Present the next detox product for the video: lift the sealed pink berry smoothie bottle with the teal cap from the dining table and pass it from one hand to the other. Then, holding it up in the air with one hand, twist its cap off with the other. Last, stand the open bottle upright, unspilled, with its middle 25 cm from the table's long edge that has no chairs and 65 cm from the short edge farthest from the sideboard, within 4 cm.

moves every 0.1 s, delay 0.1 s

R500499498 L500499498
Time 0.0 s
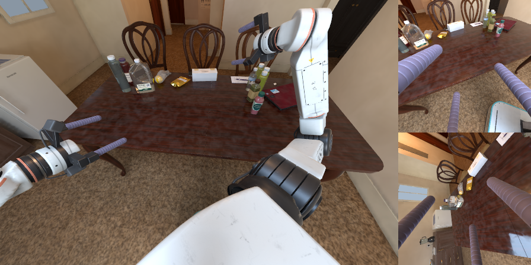C551 R545555406467545583593531520116e612608325 L426590320543540581590483460116e371525183

R500502498 L500502498
R500508498e500509500 L500509499e499510501
R499516499e500517501 L500517499e500519501
R499522499e500522500 L499522499e499523501
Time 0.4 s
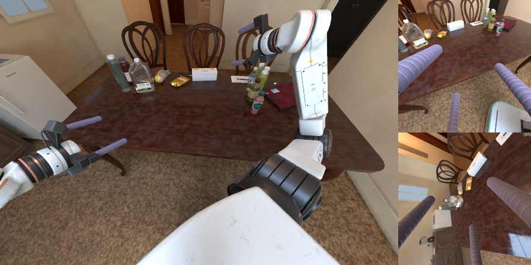C551 R545556406467545583593531520116e612608325 L426590320543540581590483461116e371526183

R500522499e499523499 L500523499e497524501
R500520498e500521499 L500521498e498522501
R500514498e501515502 L500514498e503515500
Re501507503 Le504506500
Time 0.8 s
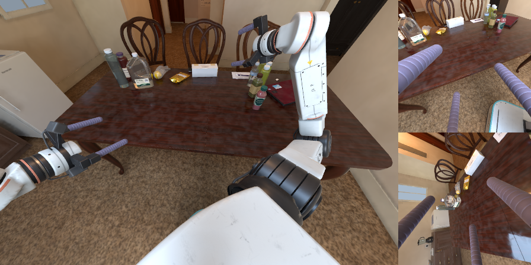C551 R545556406467545583593531520116e612608324 L426591320543540581590483461116e370526183

L500500499
R500498498
hold
hold
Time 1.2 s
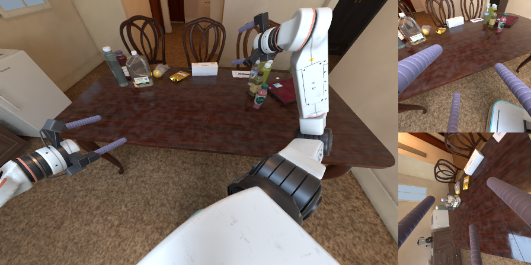C551 R545555406467545583593531520116e612608325 L426590321543540581590483461116e371525183

R505503499500501500482 L500500499501501502500
R511508501499502500500 L501500500502502504500
R520515503497504501500 L502500501503503507500
R528521504496506501500 L502500502504504510500
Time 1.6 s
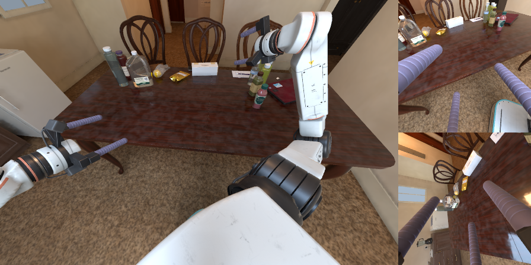C551 R549558407469546583593532518098e612610324 L427590321543540581590488458116e371526183

R534527505495507501500 L502500503504506512500
R538530506494508501500 L502501503505506513500
R539532506494508501500 L502501504505506514500
R539532506495509501500 L502501504505507514500
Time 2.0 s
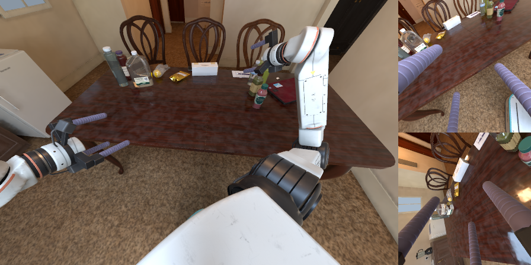C551 R564570410476552582594535505098e612618317 L427591323542543580587508451116e372524186

R539532506494509501500 L502500504506507515500
R539531506494509500500 L502501503506506514500
R539531506494508500500 L502501503505506514500
R539531506494508501500 L501501504505506514500
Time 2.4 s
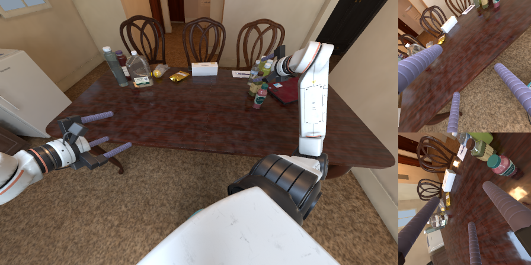C551 R581585413486559580593536490098e612626309 L428591325540545580577530444116e372522190

R539531506495509501500 L502501504506506514500
R537532507495509501500e501506488 L502501504506507514500
R531531509494509501500 L502500503505507514500
R525530513494508500500 L502500503505506514500
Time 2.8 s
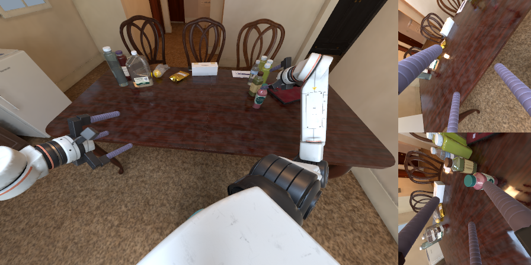C551 R598600416494566575590536475098e611630303 L429592328538547580562551440116e373520193

R516527515495507500500 L501500503505505513500
R509522516496507500500 L501501503504505511500
R503515512497505500500 L501500502503504508500
R501509507498503500500 L500500500502502505500
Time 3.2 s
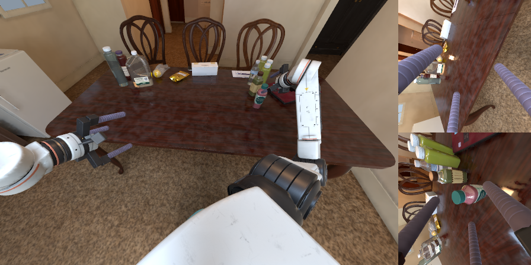C551 R604611423501571570586534463098e611630304 L430592329536548580546565440116e375517196

R500503503 L500499499
hold
hold
hold
hold
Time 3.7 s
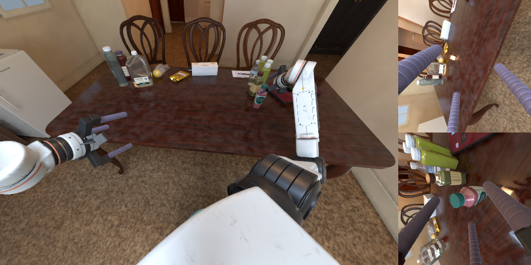C551 R604613425502572569586534461098e611629305 L430592330535549580544567440116e376517197

R500498498
R500497497 L499499497
hold
hold
hold
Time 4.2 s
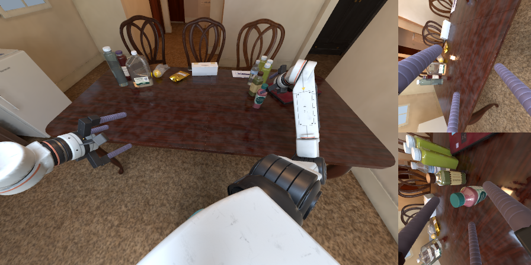C551 R604613425502572569586534462098e611629305 L430592329535548580544567440116e376517197

R498500502
R496502505
R495507509
R495512513
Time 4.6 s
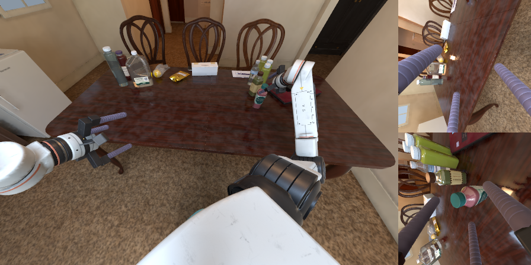C551 R603615427503572569586534462098e610629307 L430592329535549580544567440116e376517197

R496516517501501501500
R498519520
R499519519
R500517516e495501507
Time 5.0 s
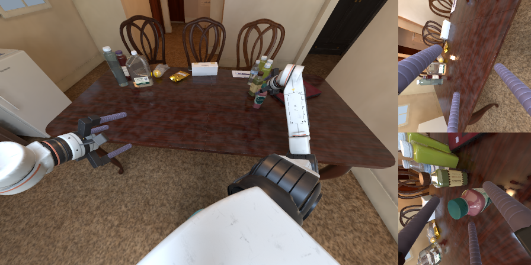C551 R602622435502572570585535461098e607631309 L430592329535549580544567440116e376517196

R500513512
R500508509
R500505505
R500503503
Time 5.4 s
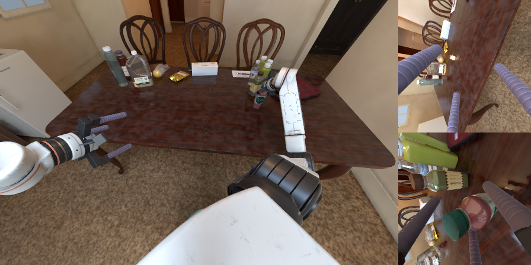C551 R602628441502572570585535461098e604632312 L430592329535549580544567440116e376517196

hold
hold
R500498498500500500460
R500498498500500500460
R500498499500500500460
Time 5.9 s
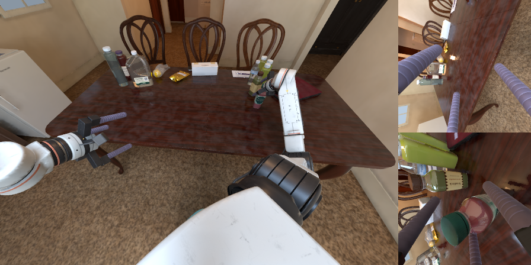C551 R602629441502572570585535461098e604632312 L430592329535549580544567440116e376517196

R500499499500500500460
R500499499500500500482
hold
hold
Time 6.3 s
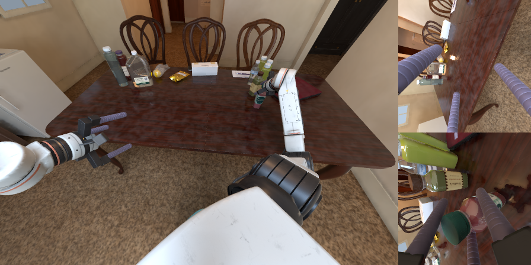C551 R602629441503572570585535461066e604632312 L430592329536548580544567440116e376517196

hold
R500496499 L500499499501501502482
R500492499 L501499499501503503500
R498487498500499500500 L501499500502504505500
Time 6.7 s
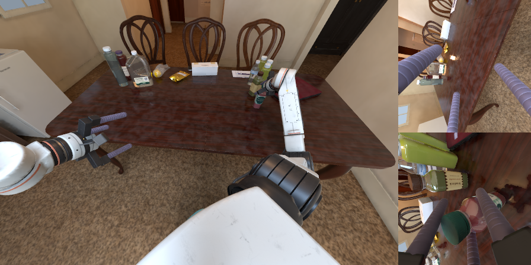C551 R602629441502572569585535461066e604632312 L430592329535549580543568440116e376517196

R493483496500498500500 L501499501502505507500
R486481493500497500500 L502499502503507510500
R480482491501496500500 L502499503504509512500
R472486488501494500500 L502500503504510512500
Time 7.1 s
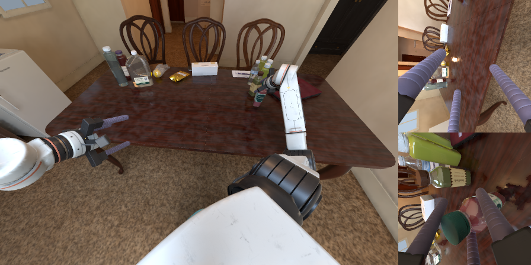C551 R599623440501572569586535463066e605630313 L431592330537550578530573439098e377515198

R464490485500492500500 L503500503504510513500
R458494483500491500500e501500497 L503500503504510513500
R454496482500490500500 L503499503504510513500
R453497481500489500500 L503500503505510514500
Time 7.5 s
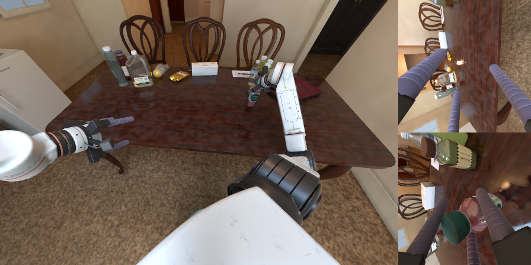C551 R584620435493572569590535473066e606630312 L432593332538553576506581441098e379513202

R453497481500489500500 L502499504505510514500
R453497481500490500500 L502500504504510513500
R453497481499490501500e498500503 L503499503504510513500
R453497481499490501500e499499504 L502499503504510513500
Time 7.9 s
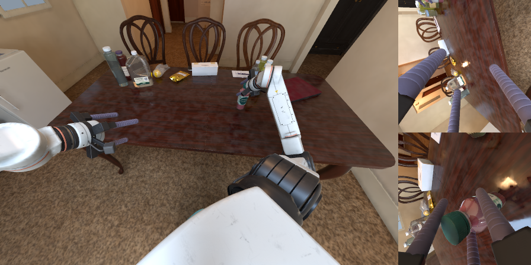C551 R561620426482572567593534488066e604632311 L433593335539556573477583449098e382510206

R453496481500489500500e497499506 L503499503504510513500
R454496481500489500500e496500507 L503500504504510513500
R454497481500490500500e496499509 L502500504505510514500
R453497481500490500500e495498510 L502500503505510514500
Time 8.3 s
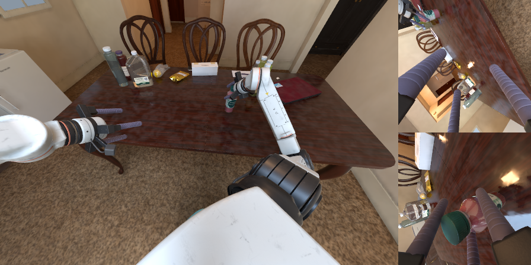C551 R543619420473572564594535501066e603632313 L435593337539559571456579458098e384509209

R455497482500490500500e494498511 L502499503504509513500
R466496486500492501500e498495509 L501499502503507510500
R477497489500494501500e515479506 L501500501502505507500
R481496491500495500500e527462507 L501499501502505505500
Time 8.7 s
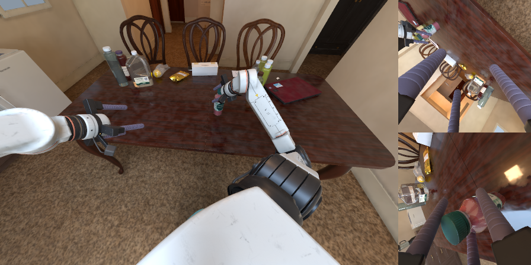C551 R523619412463572559593535515066e605628318 L436594339536562569435570471098e387506212

R481497491500496500500e526459508 L502499500502504505500
R479497490500495500500e520459509 L501499500502504506500
R473497488500494500500e518453512 L501499502503506508500
R467497486500493500500e513447517 L501499503503508510500
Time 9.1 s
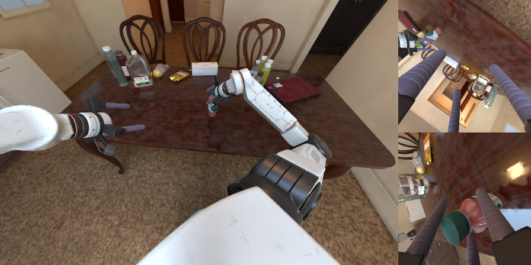C551 R515619409460572557592535520066e612614320 L436594340536563569429566476098e388506213

R463497484500492500500e506444521 L501500502503508511500
R460496483500491500500e502442522 L502499503504508511500
R459496482500490500500e493444524 L502499503504509512500
R457495482501490500500e486446524 L502500503504510513500
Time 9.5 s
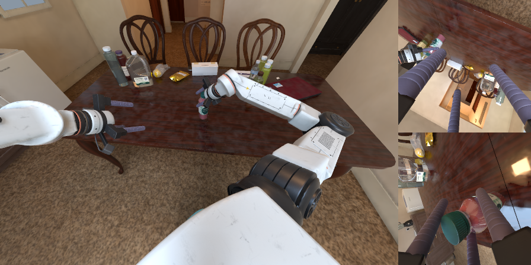C551 R499619403454572552589535531066e616591328 L437594342534565568417554489098e390504216

R457495482501490501500e481449524 L502500504504510513500
R457497482500490501500e476455524 L502499504504509512500
R457496482500490500500e473460523 L502499503504509512500
R452496480500489500500e465460525 L502499503504510513500
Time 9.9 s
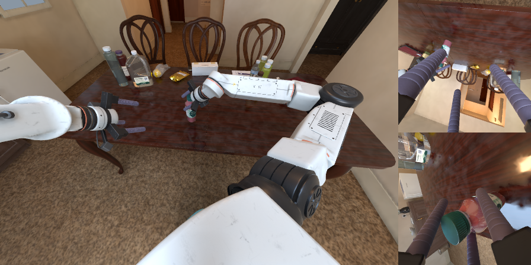C551 R481618396447572545583535543066e609570338 L438594344531568567407538505098e394502219

R452496480500490500500 L501499503504510513500
R453495481500490501500 L501499504505510513500
R454495481500490501500 L503499504505510514500
R458497482501490500500 L503499504504510514500
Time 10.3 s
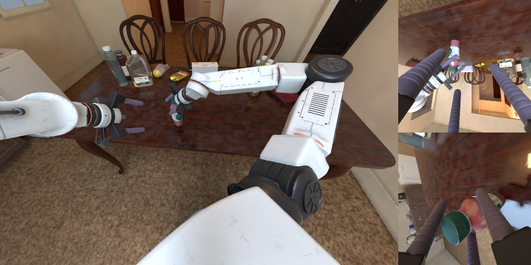C551 R458618387440572535575535556066e590552350 L439594347527569567404515524098e399500222

R463500484501491500500 L502499504504510513500
R468503487500493501500 L502499504504510513500
R475507490500495501500 L502499504505510513500
R485509494 L502499504505510513500
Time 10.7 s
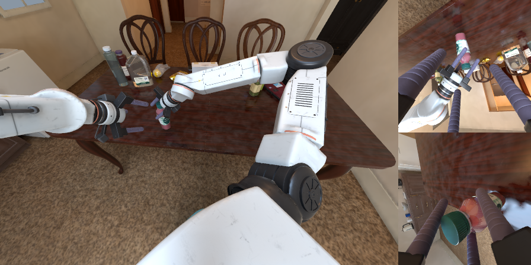C551 R443620381436572527567535565066e577547355 L440594349523570567408493539098e404498225

R492511496501498500500 L502499504504510513500
R497511498 L502499503504509513500
R499510499 L502499503504508512500
R500507498 L502499503503507510500
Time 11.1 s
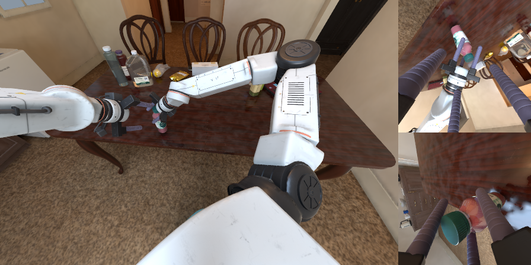C551 R440626380436572526566535567066e574549356 L441594351519570569418473550098e409496227

R500503498 L501498502503506508500
R500501498e496498501 L500498501502504506500
R500500499500500500500e496498501 L500499500501503503500
R500499499e497500501 L501499499501501501500
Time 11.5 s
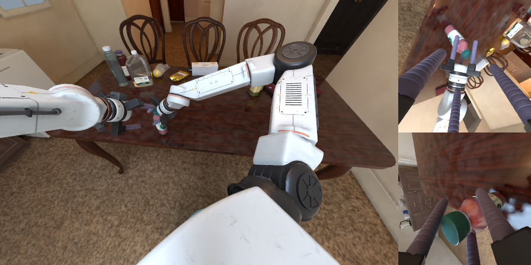C551 R439629380436572526566535567066e573550357 L441594353517570569425463555098e412495228

Re498499500
hold
hold
R500500499500500500510
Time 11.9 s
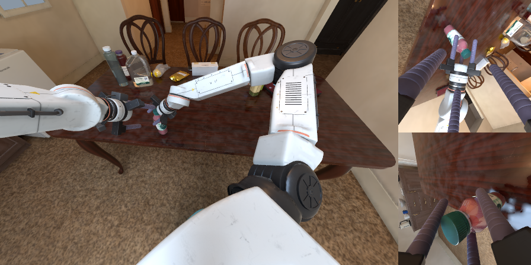C551 R439628380435572526566535567066e573549357 L441594353517570570426462556098e412495229

hold
hold
hold
hold
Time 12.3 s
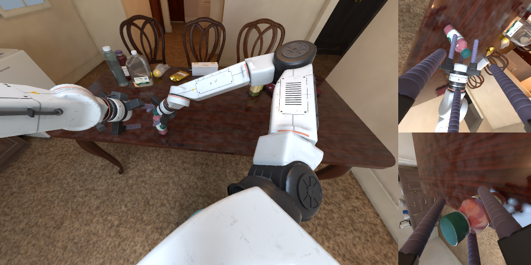C551 R439629380435572526566535567076e573549357 L441594353517570570426462556098e412495229

hold
hold
R500499498500500500493
hold
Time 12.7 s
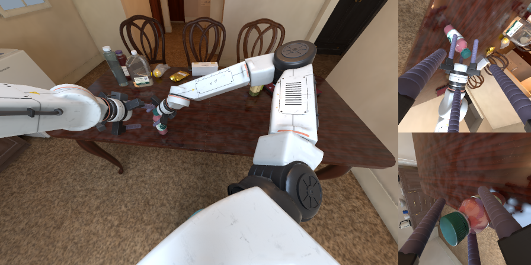C551 R439629380435572526566535567076e573549357 L441594353517570570426462556098e412495229

hold
hold
hold
R500499499500500500515
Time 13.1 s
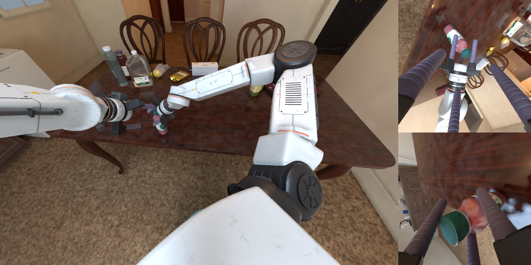C551 R439629380435572526566535567069e573549357 L441594353517570570426462556098e412495229

hold
hold
hold
R501498498500500500513
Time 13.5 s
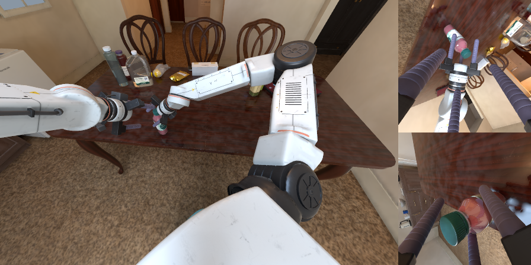C551 R439629380435572526566535567084e573549357 L441594353517570570426462556098e412495229

R503495497 L500499498500501501500
R506491496 L500499499500502502500
R511485494 L500500500501504503500
R516481492 L500501500502506505500
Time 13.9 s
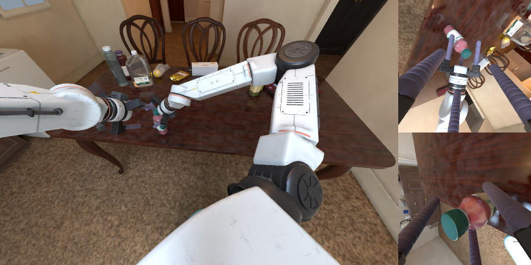C551 R441627379435572526566535567097e575549356 L441594353517570569428461557098e412495229

R520478491500500501500 L500501500502508508500
R521477490499501502500 L501501500502510511500
R520480491498502505500e530519489 L501502501502512512500
R519485492497504508500e533528488 L501503502502512512500
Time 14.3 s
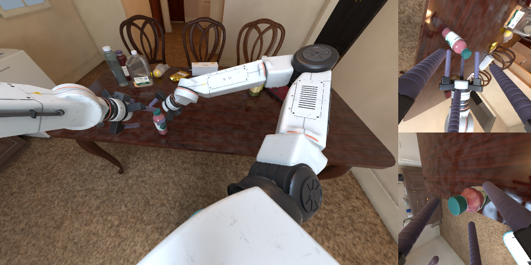C551 R450617376434570526565538566097e590553350 L442595354517570569443450565098e409497231

R519491493495505511500e535531484 L500503502502512512500
R518492494495506513500e535532481 L500503502503512512500
R518493494494507514500 L500503502503512512500
R518493493494507515500 L501504503502512512500
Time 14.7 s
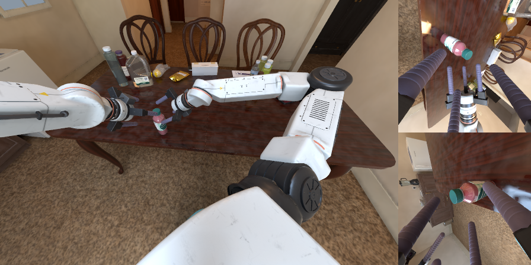C551 R457614373426561527563551559097e602564344 L442597355517571568463440571098e408498232

R518494493494506515500 L502507506502513512500
R518494494494506515500 L503512510503513512500
R518494495494507515500 L504516515503512512500
R518494495494507515500 L505518517502512511500
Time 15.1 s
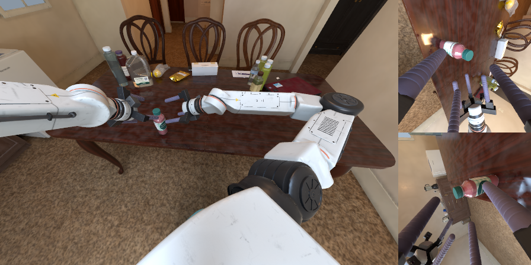C551 R467611371416544531554571545097e617583328 L443602360517572568493432573098e407502240

R517494495495506514500 L504518516502511510500
R513495495496504511500 L502516513503509509500
R509496496497503508500 L502511509502506507500
R506497497498502505500 L502505505501504504500
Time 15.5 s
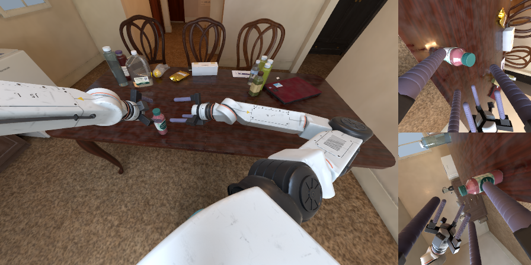C551 R473609369411530535542583536097e623594315 L445610367517572567514431571098e409507248

R503498498 L500502501
hold
L500499499
hold
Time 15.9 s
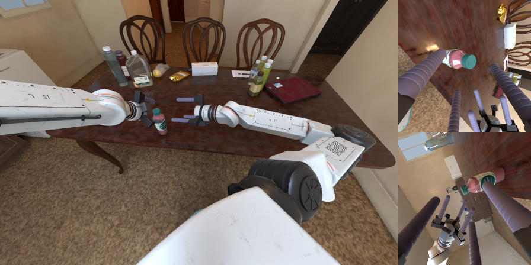C551 R474609369411528536540585534097e624595314 L445611368517572567517431570098e408508249

hold
hold
L500502501
L501506505
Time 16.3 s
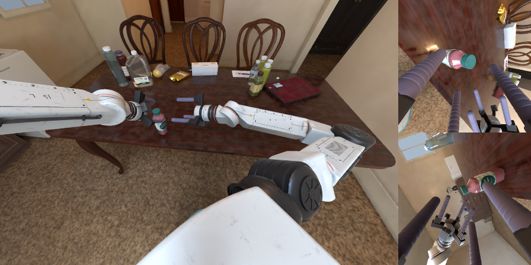C551 R474609369411528536540585534097e624595314 L445611368517572567517431570098e409508249

L502511510
L503516514
L503520518
L504522519501500500500
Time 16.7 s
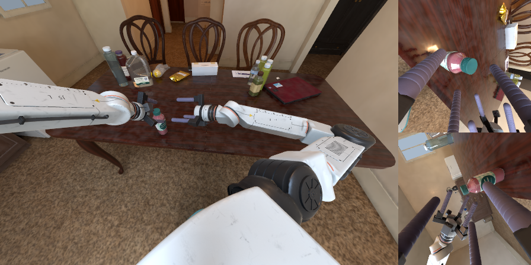C551 R474609369411528536540585534097e624595314 L446616373517572567517431570098e411511255

L503520518
L504517516
L502513513
L502510509
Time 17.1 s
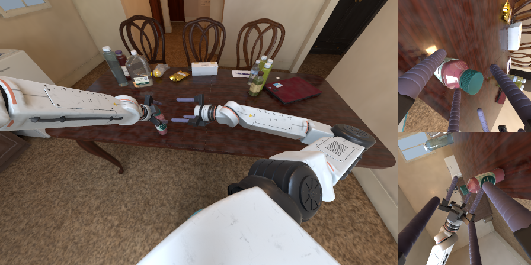C551 R474609369411528536540585534097e623595314 L447625381517572567517431570098e417517264

L502506505
L501502503
L500501500
hold
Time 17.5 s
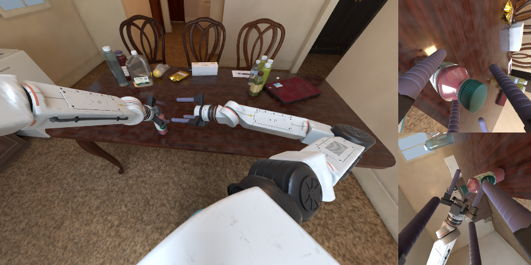C551 R474609369411528536540585534097e624595314 L448629385517572567517431570098e418521267

L500499498
L500499498500500500460
L500499498500500500460
L500499498500500500460
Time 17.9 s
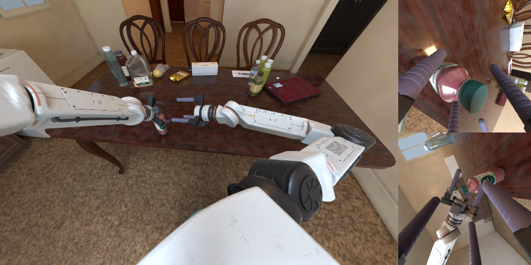C551 R474609369411528536540585534097e624595314 L448629385517572567517431570098e418521267

hold
L501499498500500500471
hold
hold
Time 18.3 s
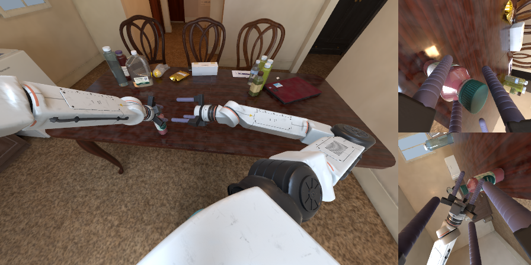C551 R474609369411528536540585534097e624595314 L448629385517572567518431570067e417521267

hold
hold
hold
hold
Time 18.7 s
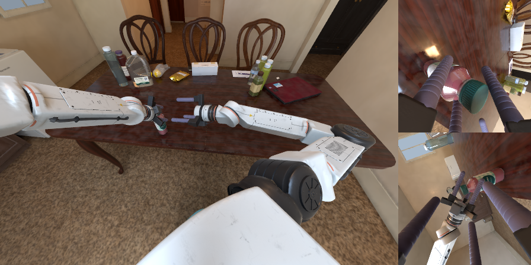C551 R474609369411528536540585534097e624595314 L448629385517572567518431570066e417521267

hold
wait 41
L500496499
L500492499
L499486498
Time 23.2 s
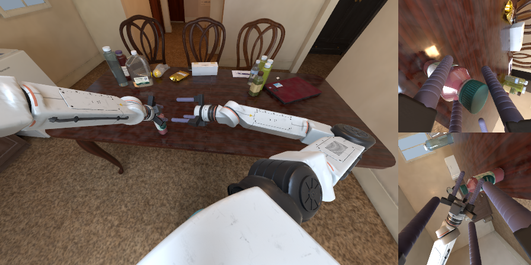C551 R474609369411528536540585534097e624595313 L448628385516572567518431570066e416522267

R499499498 L500482497
R497500499 L501476497
R494501501 L502471498
R489502503 L501470499
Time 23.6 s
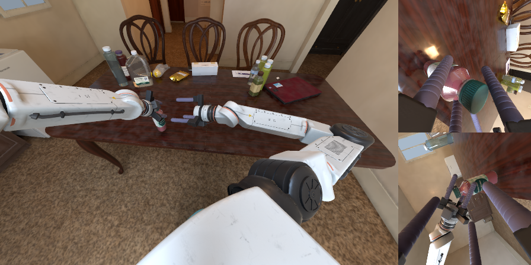C551 R473609370411528536540585534097e623595315 L448618385516572567518431570066e409521263

R485503505e489488523 L501472499
R483504505e488481526 L501477499
R484504504e487476526 L502482499
R487503504e488475523 L501488498
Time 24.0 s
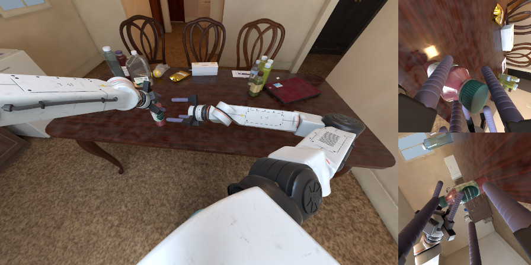C551 R467611372411528536540585534097e619591323 L449610385516572567518431570066e406520260

R490502503e489479518 L500492498
R494500500e493487511 L500496498
Re497495504
hold
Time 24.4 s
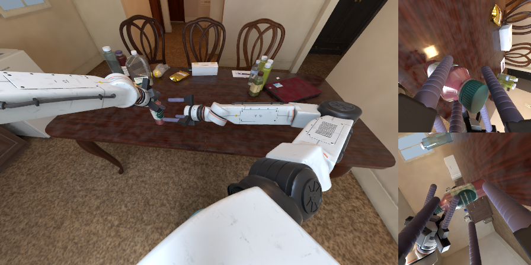C551 R463613373411528536540585534097e615583330 L449608385517572567517431570066e405520259

R501498499
hold
hold
hold
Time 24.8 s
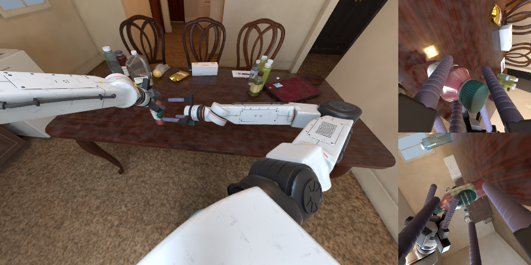C551 R463613373411528536540585534097e615583330 L449608385517572567517431570066e405520259

hold
hold
hold
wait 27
R497500500
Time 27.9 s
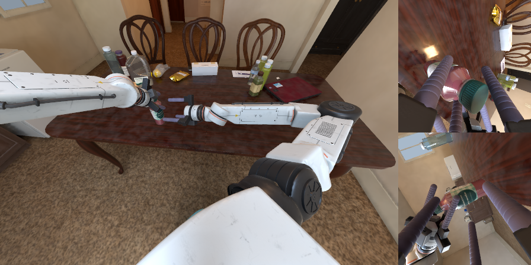C551 R463613373411528536540585534097e615583330 L449608385517572567517431570066e405520259

R492502502
R487504505
R484505506
R479505508501501500500
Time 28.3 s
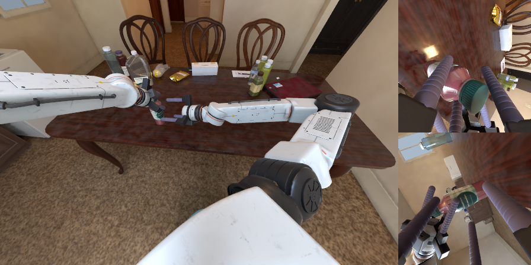C551 R460614375411528536540585534097e611577335 L449608385517572567517431570066e405520259

R475506509e468479528
R474506509
R475507509
R479505506
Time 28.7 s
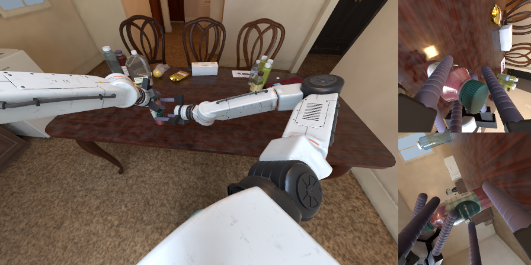C551 R448617380411527536540585534097e596566348 L449608385517572567517431570066e405519259

R484503504500500500500
R489501502
R493500502
hold
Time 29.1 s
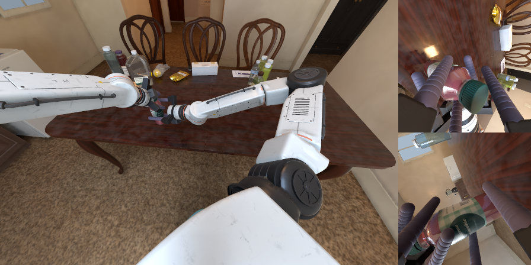C551 R442619382411527536540585534097e590565352 L449608385517572567517431570066e406519259

hold
R500498498500500500463
hold
hold
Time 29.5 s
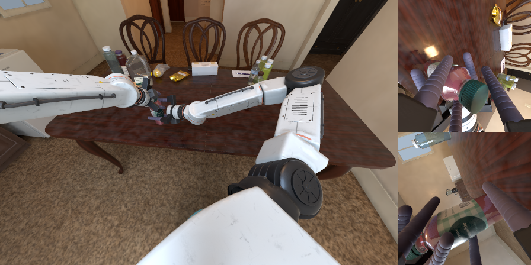C551 R441620383411528536540585534097e589565352 L449608385517572567517431570066e405519259

hold
hold
L500498498501500500500
hold
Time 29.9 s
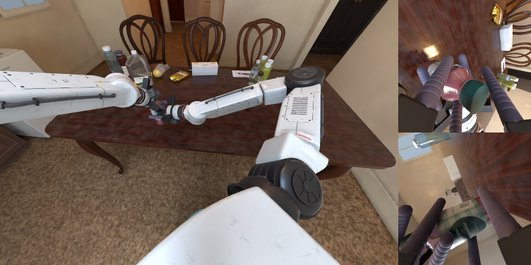C551 R441620383411528536540585534075e589565352 L449608385517572567518431570065e405520259

hold
hold
L499498498500500500516
hold
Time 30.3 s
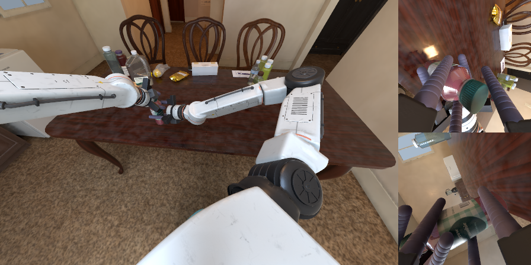C551 R441620383411528536540585535075e589565352 L449608385517572567518431570066e405519259

hold
hold
hold
L500498496497500501500
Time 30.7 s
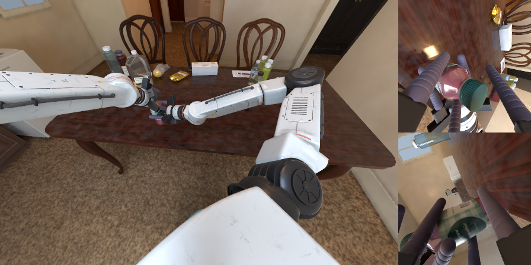C551 R441620383411528536540585534074e589565352 L449607385517572567518431570082e405519258

L499496495494500502500
L498493493490500503500
L498492491485500503500
R500498499 L498490491482500504500
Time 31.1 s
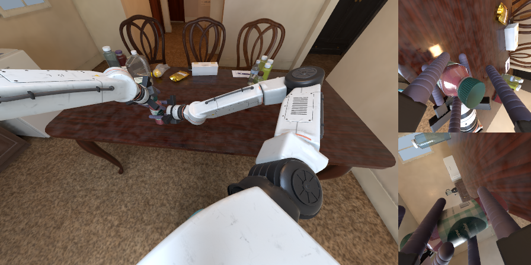C551 R441620383411528536540585534074e589565352 L449606383515578561520438576082e403522259

L499489491481500505470e521504518
L500489492481501505500e530501520
L500489492481502505500e531507522
L500490492482506505500
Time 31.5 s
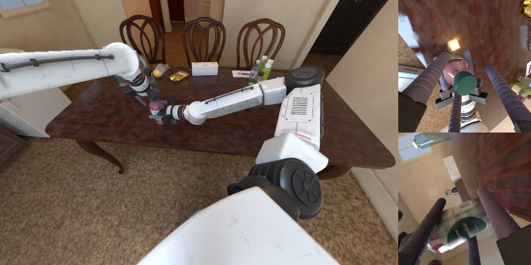C551 R441620383411528536540585534074e589566352 L448601380508594533524466591068e414524267

L499490493484512506500
L498490493485518507500
L498492493487526507500
L499495495491534506500
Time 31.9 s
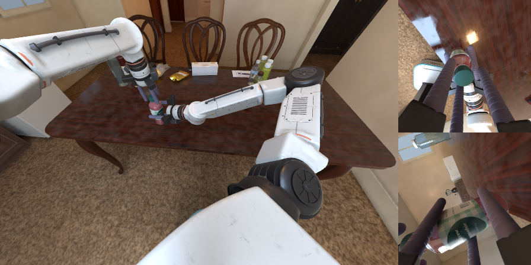C551 R441620383411528536540585534074e589565352 L448598378504599511541488590052e422530274

L499497496495541504500
L499497496497542503500
L498498497499539501500
L499499498500533500500
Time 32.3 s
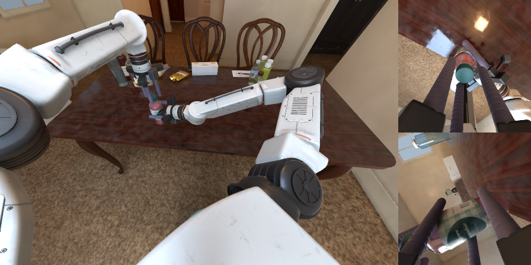C551 R441620383411528536540585534074e589565352 L447596377500600500585499553052e427537280

L499499498500524500500
L500499497500515500500
hold
L500499498
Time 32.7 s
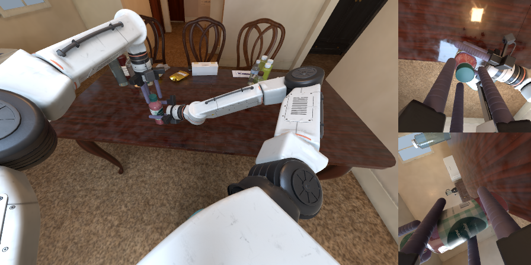C551 R441620383411528536540585534074e589565352 L447596377501600500599499517052e426539280

L501499498500500500500
hold
L500499498501500500492
L499498500
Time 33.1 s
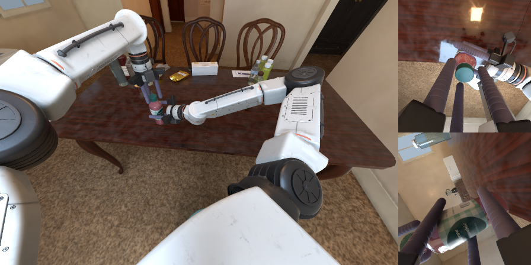C551 R441620383411528536540585534074e589565352 L447596377501600499599500516052e426539280

L500497501
L501498500
hold
hold
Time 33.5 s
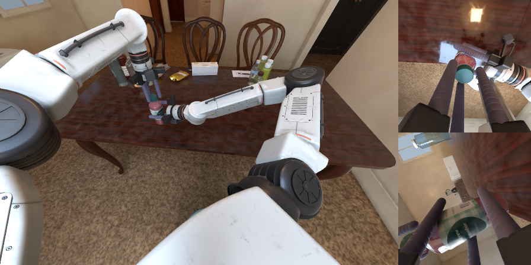C551 R441620383411528536540585534074e589565352 L447596378501600500599499516044e427540281

L499499497500500500476
hold
L500499498
hold
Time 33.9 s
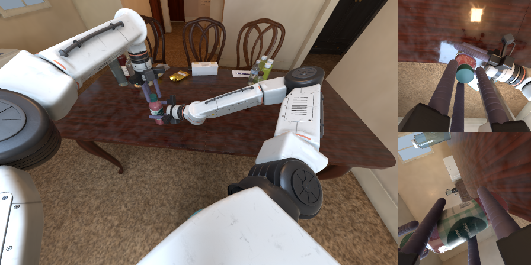C551 R441620383411528536540585534074e589565352 L447596378501600500599499516043e427540281

hold
hold
L500498498500498500500
L500498498500490500500
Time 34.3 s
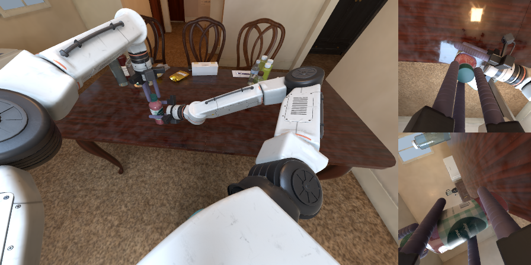C551 R441620383411528536540585533074e589565352 L447596378501600500599500517036e427540281

L500499499501480500500e503504503
L500499499501469501500
L500499499500460501500
L500498499500455500500
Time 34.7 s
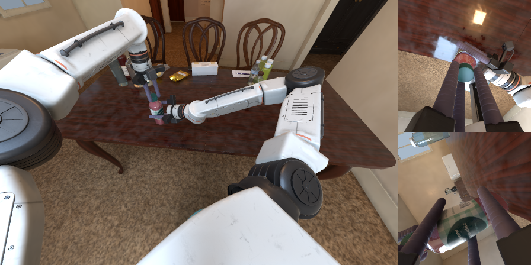C551 R441620383410528534539585534074e589566352 L447596378500600500591500541035e428539281

L500498498501454500500
L499498498501455500500
L500498498500455500500
L500498499500456500500
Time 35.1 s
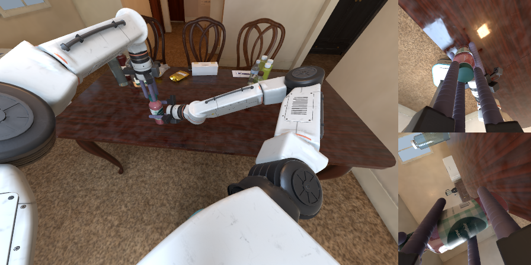C551 R441620383411528536541585533074e589565352 L447596378500600500547500588035e430536280

L501498499500460500500e506505503
L501498498500462500500e501508504
L500499498500463499500
L500499498500463499500e502508502
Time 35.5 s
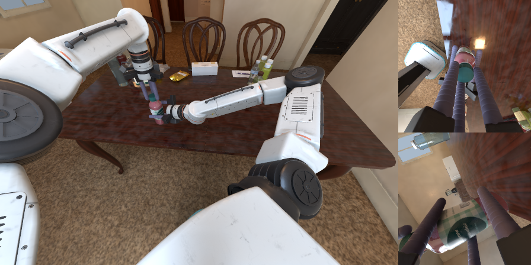C551 R441620383411528536541585533074e589565352 L447596378499600500480500598035e432535280

L500498498500462499500
L501498498500463499500e503507503
L501498498501463499500
L501499498501463499500e501505503
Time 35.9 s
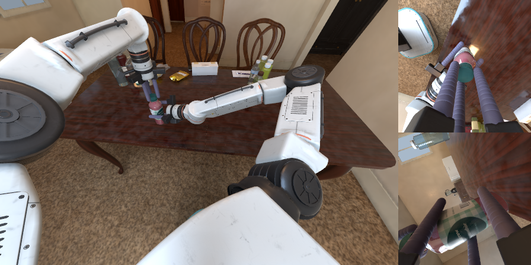C551 R441620383411529536541585533074e589565352 L447595378499600499437500578035e433535280

L500498499501463498500e499509505
L500499499501463498500
L500498499501463498500e500506503
L501497499501463499500
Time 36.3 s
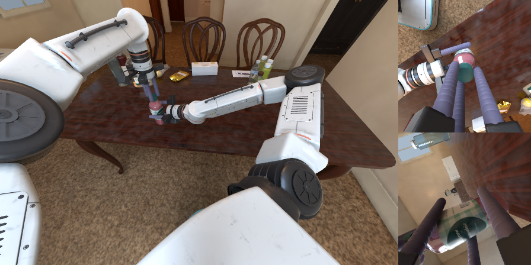C551 R441620383411529536541585533074e589565352 L447596378499600499404499527035e433536280

L501498499501462499500e500506503
L501498499501463499500e498507502
L500499499502463499500
L500499499502463499500e500503502
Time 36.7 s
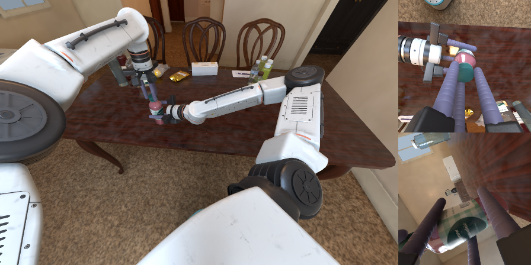C551 R441620383411528536541585534074e589565352 L447595378499600498404499472035e433536280

L501498499501463499500
L501498500501463499500e502505502
L500498500502463499500e498504502
L500499499502463500500
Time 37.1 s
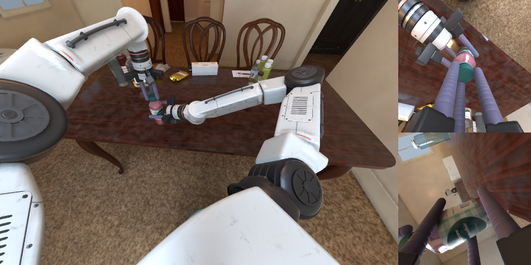C551 R441620383411528536541585534074e589565352 L447595378500600498428498430035e433536281

L500498499502463500500e500503501
L500498499501463500500e499506502
L500499499501463500500
L499498500502463500500e500503502
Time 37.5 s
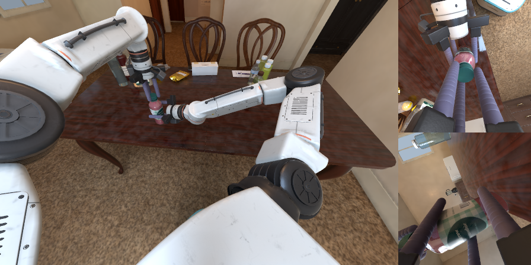C551 R441620383411528536540585534074e589565352 L447595378500600498475498403035e433536280

L500498499502463500500
L500498499501462500500e502504502
L500497499501465500500
L500495499501472500500e502504502
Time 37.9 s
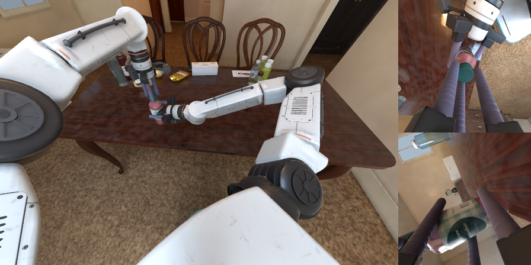C551 R441620383411528536540585533074e589565352 L447595378500600499530499405035e433535280

L500493499501481500500e502505503
L499495498501490500500
hold
hold
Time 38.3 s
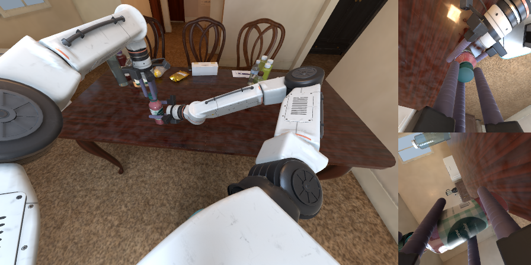C551 R441620383411528536540585534074e589565352 L447594378500600500557500418035e432535280

hold
R500500498 L500498498500500500500
R501502498 L500497498
R501503498 L499496498
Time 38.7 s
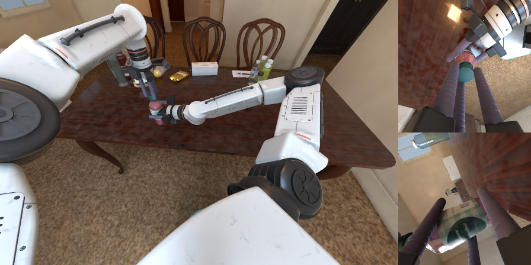C551 R441621383411528536540585534074e588565353 L447593378500600500557500418035e433535280

R502504499 L497495498500501500500
R505504500500501500500 L493494498500504500500
R510504501500502500500 L489494498500506500500
R517503502500503500500 L485495498500509500500
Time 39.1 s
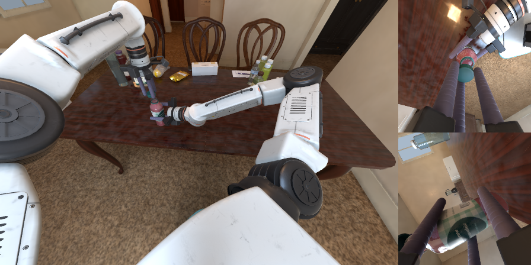C551 R442623383411528537540585534074e589566352 L446592378500600500555500417035e433535280

R524502504500505500500 L481496498500511500500e494513504
R531501505500506500500 L477499498500513500500
R537500507500507500500 L476505499500515500500
R541500508500508500500 L478510499501515500500
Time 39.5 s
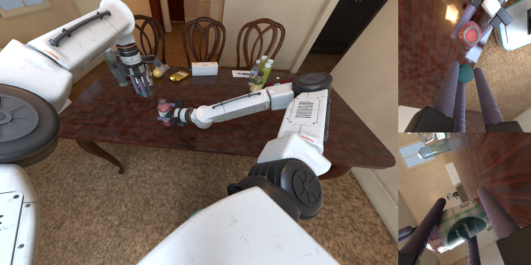C551 R455625385415528544543585531074e602571344 L436591379501600499538499408035e429539281

R543499508500509500500 L481513498501514500500
R543499508500509501500 L484517498500513501500
R543499508500508500500 L487523498500512500500e490517503
R545500509500508500500 L490527498500512500500e488517501
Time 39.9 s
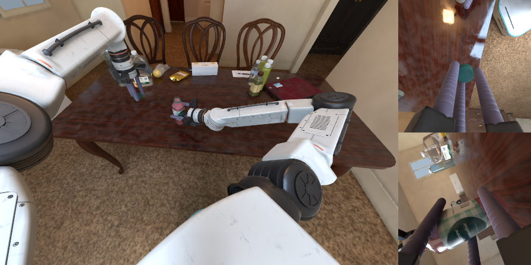C551 R473626390421527555546585525074e617582328 L428598379500600499518499402035e423543281

R546499509500509500500 L490529498501511500500e488514501
R548499509501510500500e523526454 L492531498501509500500e491514503
R548499509501510500500e519529452 L494532498500507500500e494517503
R548499509500509500500e514527453 L496532498500506500500e495517503
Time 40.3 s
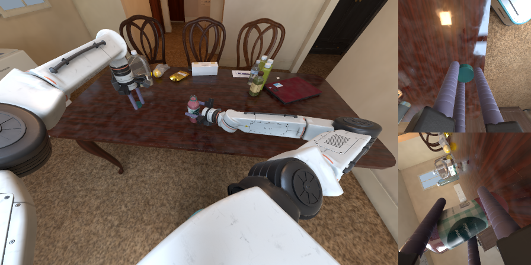C551 R494626394429527565550585518074e627593307 L424612379501600499502499400035e417548281

R548499509500509500500e510523454 L497532498501504500500e494516503
R548500508500509500500e507521456 L498532498501502500500e495517504
R548500507500510500500e503520458 L499532498
R548501506500510500500e501519459 L500533498
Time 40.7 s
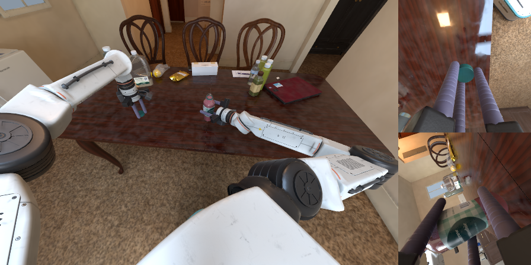C551 R513627398437528573552585512074e630600291 L423625380501600500497500400035e415553281

R548501506500509500500e498520460 L500532498
R549501505500509500500e495519462 L500532498
R549501504501510500500e493518464 L500530499
R548502503501510500500e491519467 L500527499
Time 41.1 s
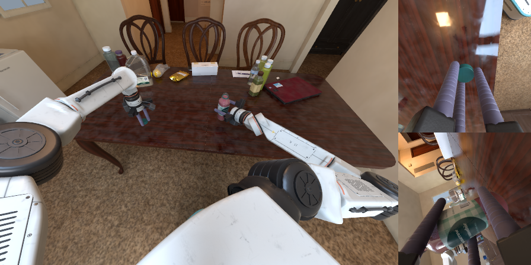C551 R534628401448528581553585504074e630608273 L423640379501600499497499400035e414560282

R548501503500509500500e489520470 L500524498
R549501503500509500500e487520473 L500519498
R550501503500510500500e484522476 L500515498
R549501503500510500500e481526479 L500511499
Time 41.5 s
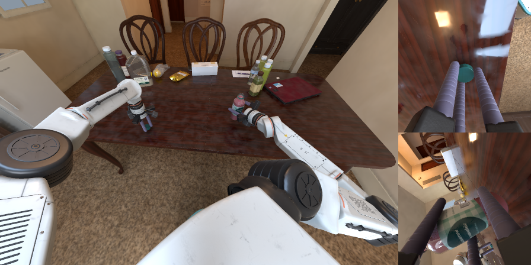C551 R556629402460528588553585497074e625616258 L423651379501600500497500400035e414566284

R549502503500510500500e479528483 L500507498
R549502503501509500500e477530487 L500504498
R548502502500509500500e478528491 L499501499
R543503501500509500500 L500500499
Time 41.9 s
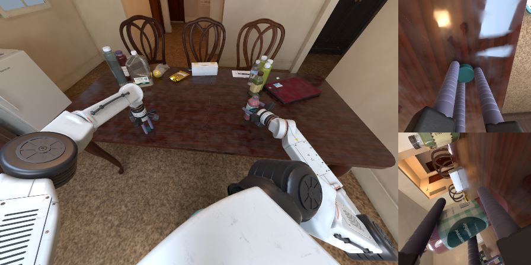C551 R580631404475528593552585489074e614630249 L423655380501600500497500400035e414568284

R537505501500508500500
R530507501500506500500
R522507501501504500500
R514508500501503500500
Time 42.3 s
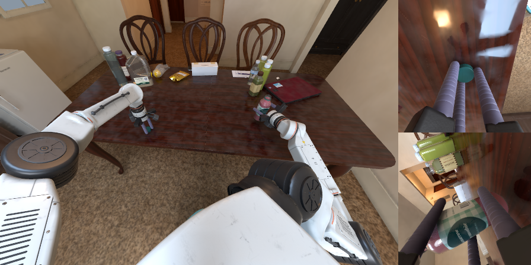C551 R594634405484528595550585484074e612632248 L423655380501600500497500400035e414568284

R508510499500502500500
R504508499e500501500
R501506499e501499501
R500504499e500500501
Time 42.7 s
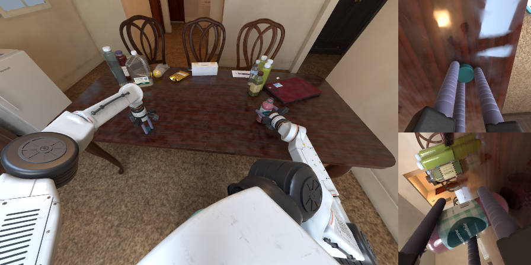C551 R599639406487527595550585483074e611633247 L423655380501600500497500400035e414568284

R500503498e499501501
R499501498e500501501
R499499499e501501502
R499500499e500500502
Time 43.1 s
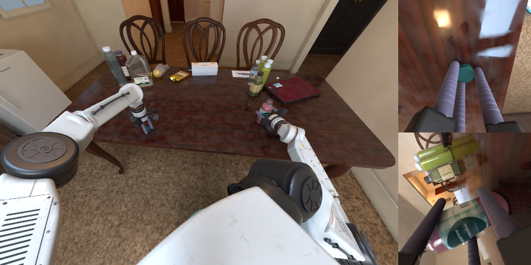C551 R599641406486527595550585483074e610633247 L423655380501600500497500400035e415568284

Re500501501
hold
R500500499
L500500498500500500521
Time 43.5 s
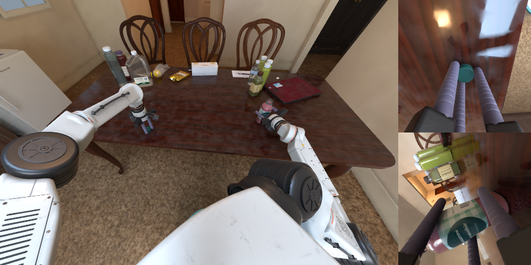C551 R599641406486528595550585483074e611633247 L423655380501600500497500400035e415568284

R500500499500500500510
hold
hold
hold
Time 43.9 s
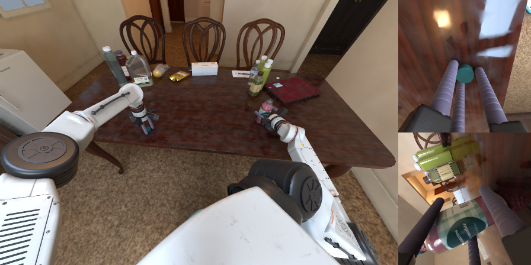C551 R599641406486528595550585482084e611633247 L424655380501600500497500400052e414568284

R500498499501500500490
hold
hold
hold
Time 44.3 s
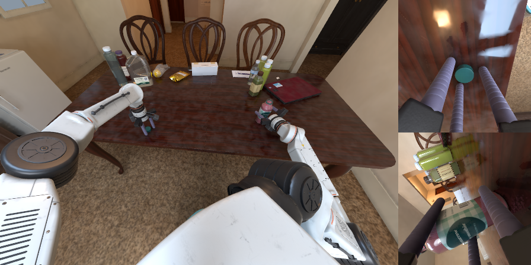C551 R599641406486527595550585483077e610633247 L423655380500600500497500400056e414568284

hold
R499499499500500500512
hold
hold
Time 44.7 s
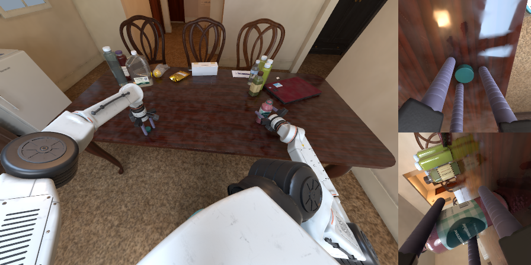C551 R599641406486527595550585483078e610633247 L423655380500600500497500400056e414568284

R500498499
R500498499500500500521 L499500499500501500514
R500498498 L499497499
R501498497 L500494499500500500500
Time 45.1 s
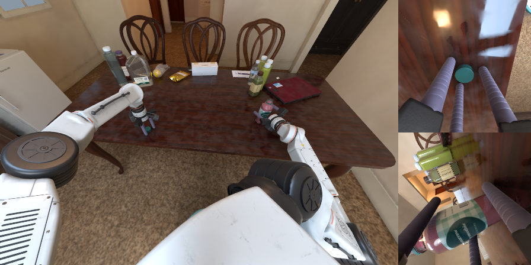C551 R599641406486527595550585483104e610633247 L423655380500600500497500400056e415568284

R504499495 L500486498501500500500
R506497491e497500494 L500478495503500500500
R505494487e493503491 L498473492506500501500
R503491484e492503489 L496471488508500501500
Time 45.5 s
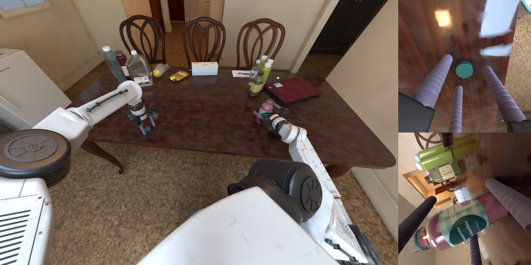C551 R600640404486527595550585483110e610632245 L423650379500600501497501400070e412563282

R504490482e491504487 L495471486508500501500
R504490480e488506485 L495471485510500501500
R504490478e485507484 L496471484511500501500
R504488476e482508483 L495470483512500501500
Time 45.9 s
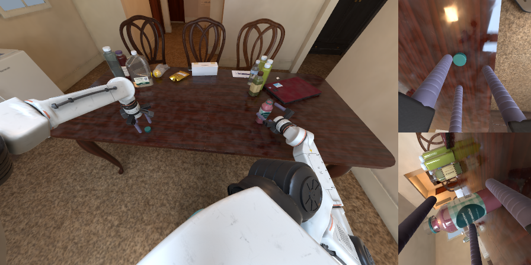C551 R602636397486527595550585483110e606634239 L421638374498599515497515401070e400547272

R504485471e479508481 L495470483512500501500
R505483468e480504478 L495472484511500501500
R504483469e479505481 L496479487508500501500
R504486474e484502484 L498487492505500501500
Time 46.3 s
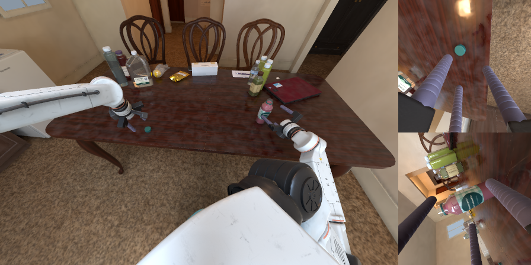C551 R604630383487527595550585483110e594637228 L419624367496594534496534406070e391531257

R502490483
R501494489 L500499499
hold
R501498498
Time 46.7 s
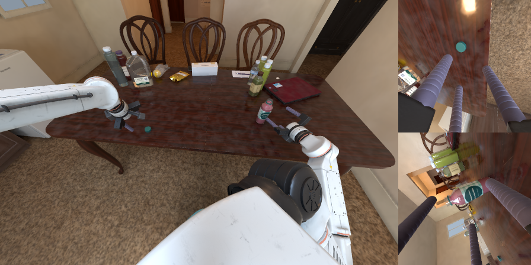C551 R604626377486528595550585483110e592636224 L419622366495593537496537407070e390530255

hold
hold
hold
hold
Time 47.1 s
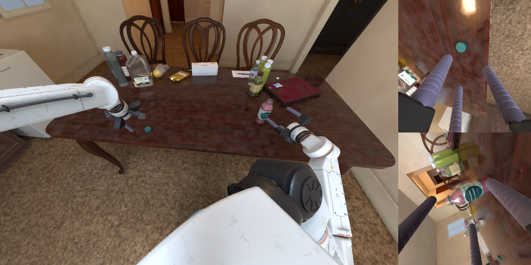C551 R605626376486527595550585483110e592636224 L419622366495593537496537407070e390530255

hold
hold
hold
hold
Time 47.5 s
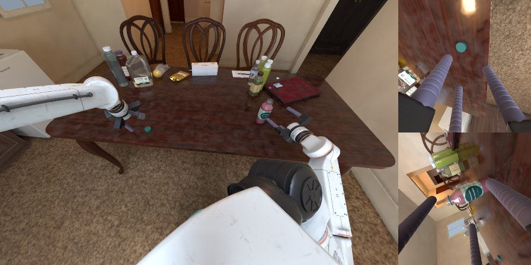C551 R605626376486527595550585483110e592636224 L419622366495593537496537407070e390530255

hold
hold
hold
hold
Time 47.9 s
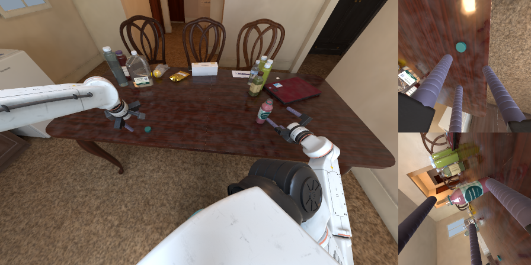C551 R605626376486527595550585483110e592636224 L419622366495593537496537407070e390530255

done
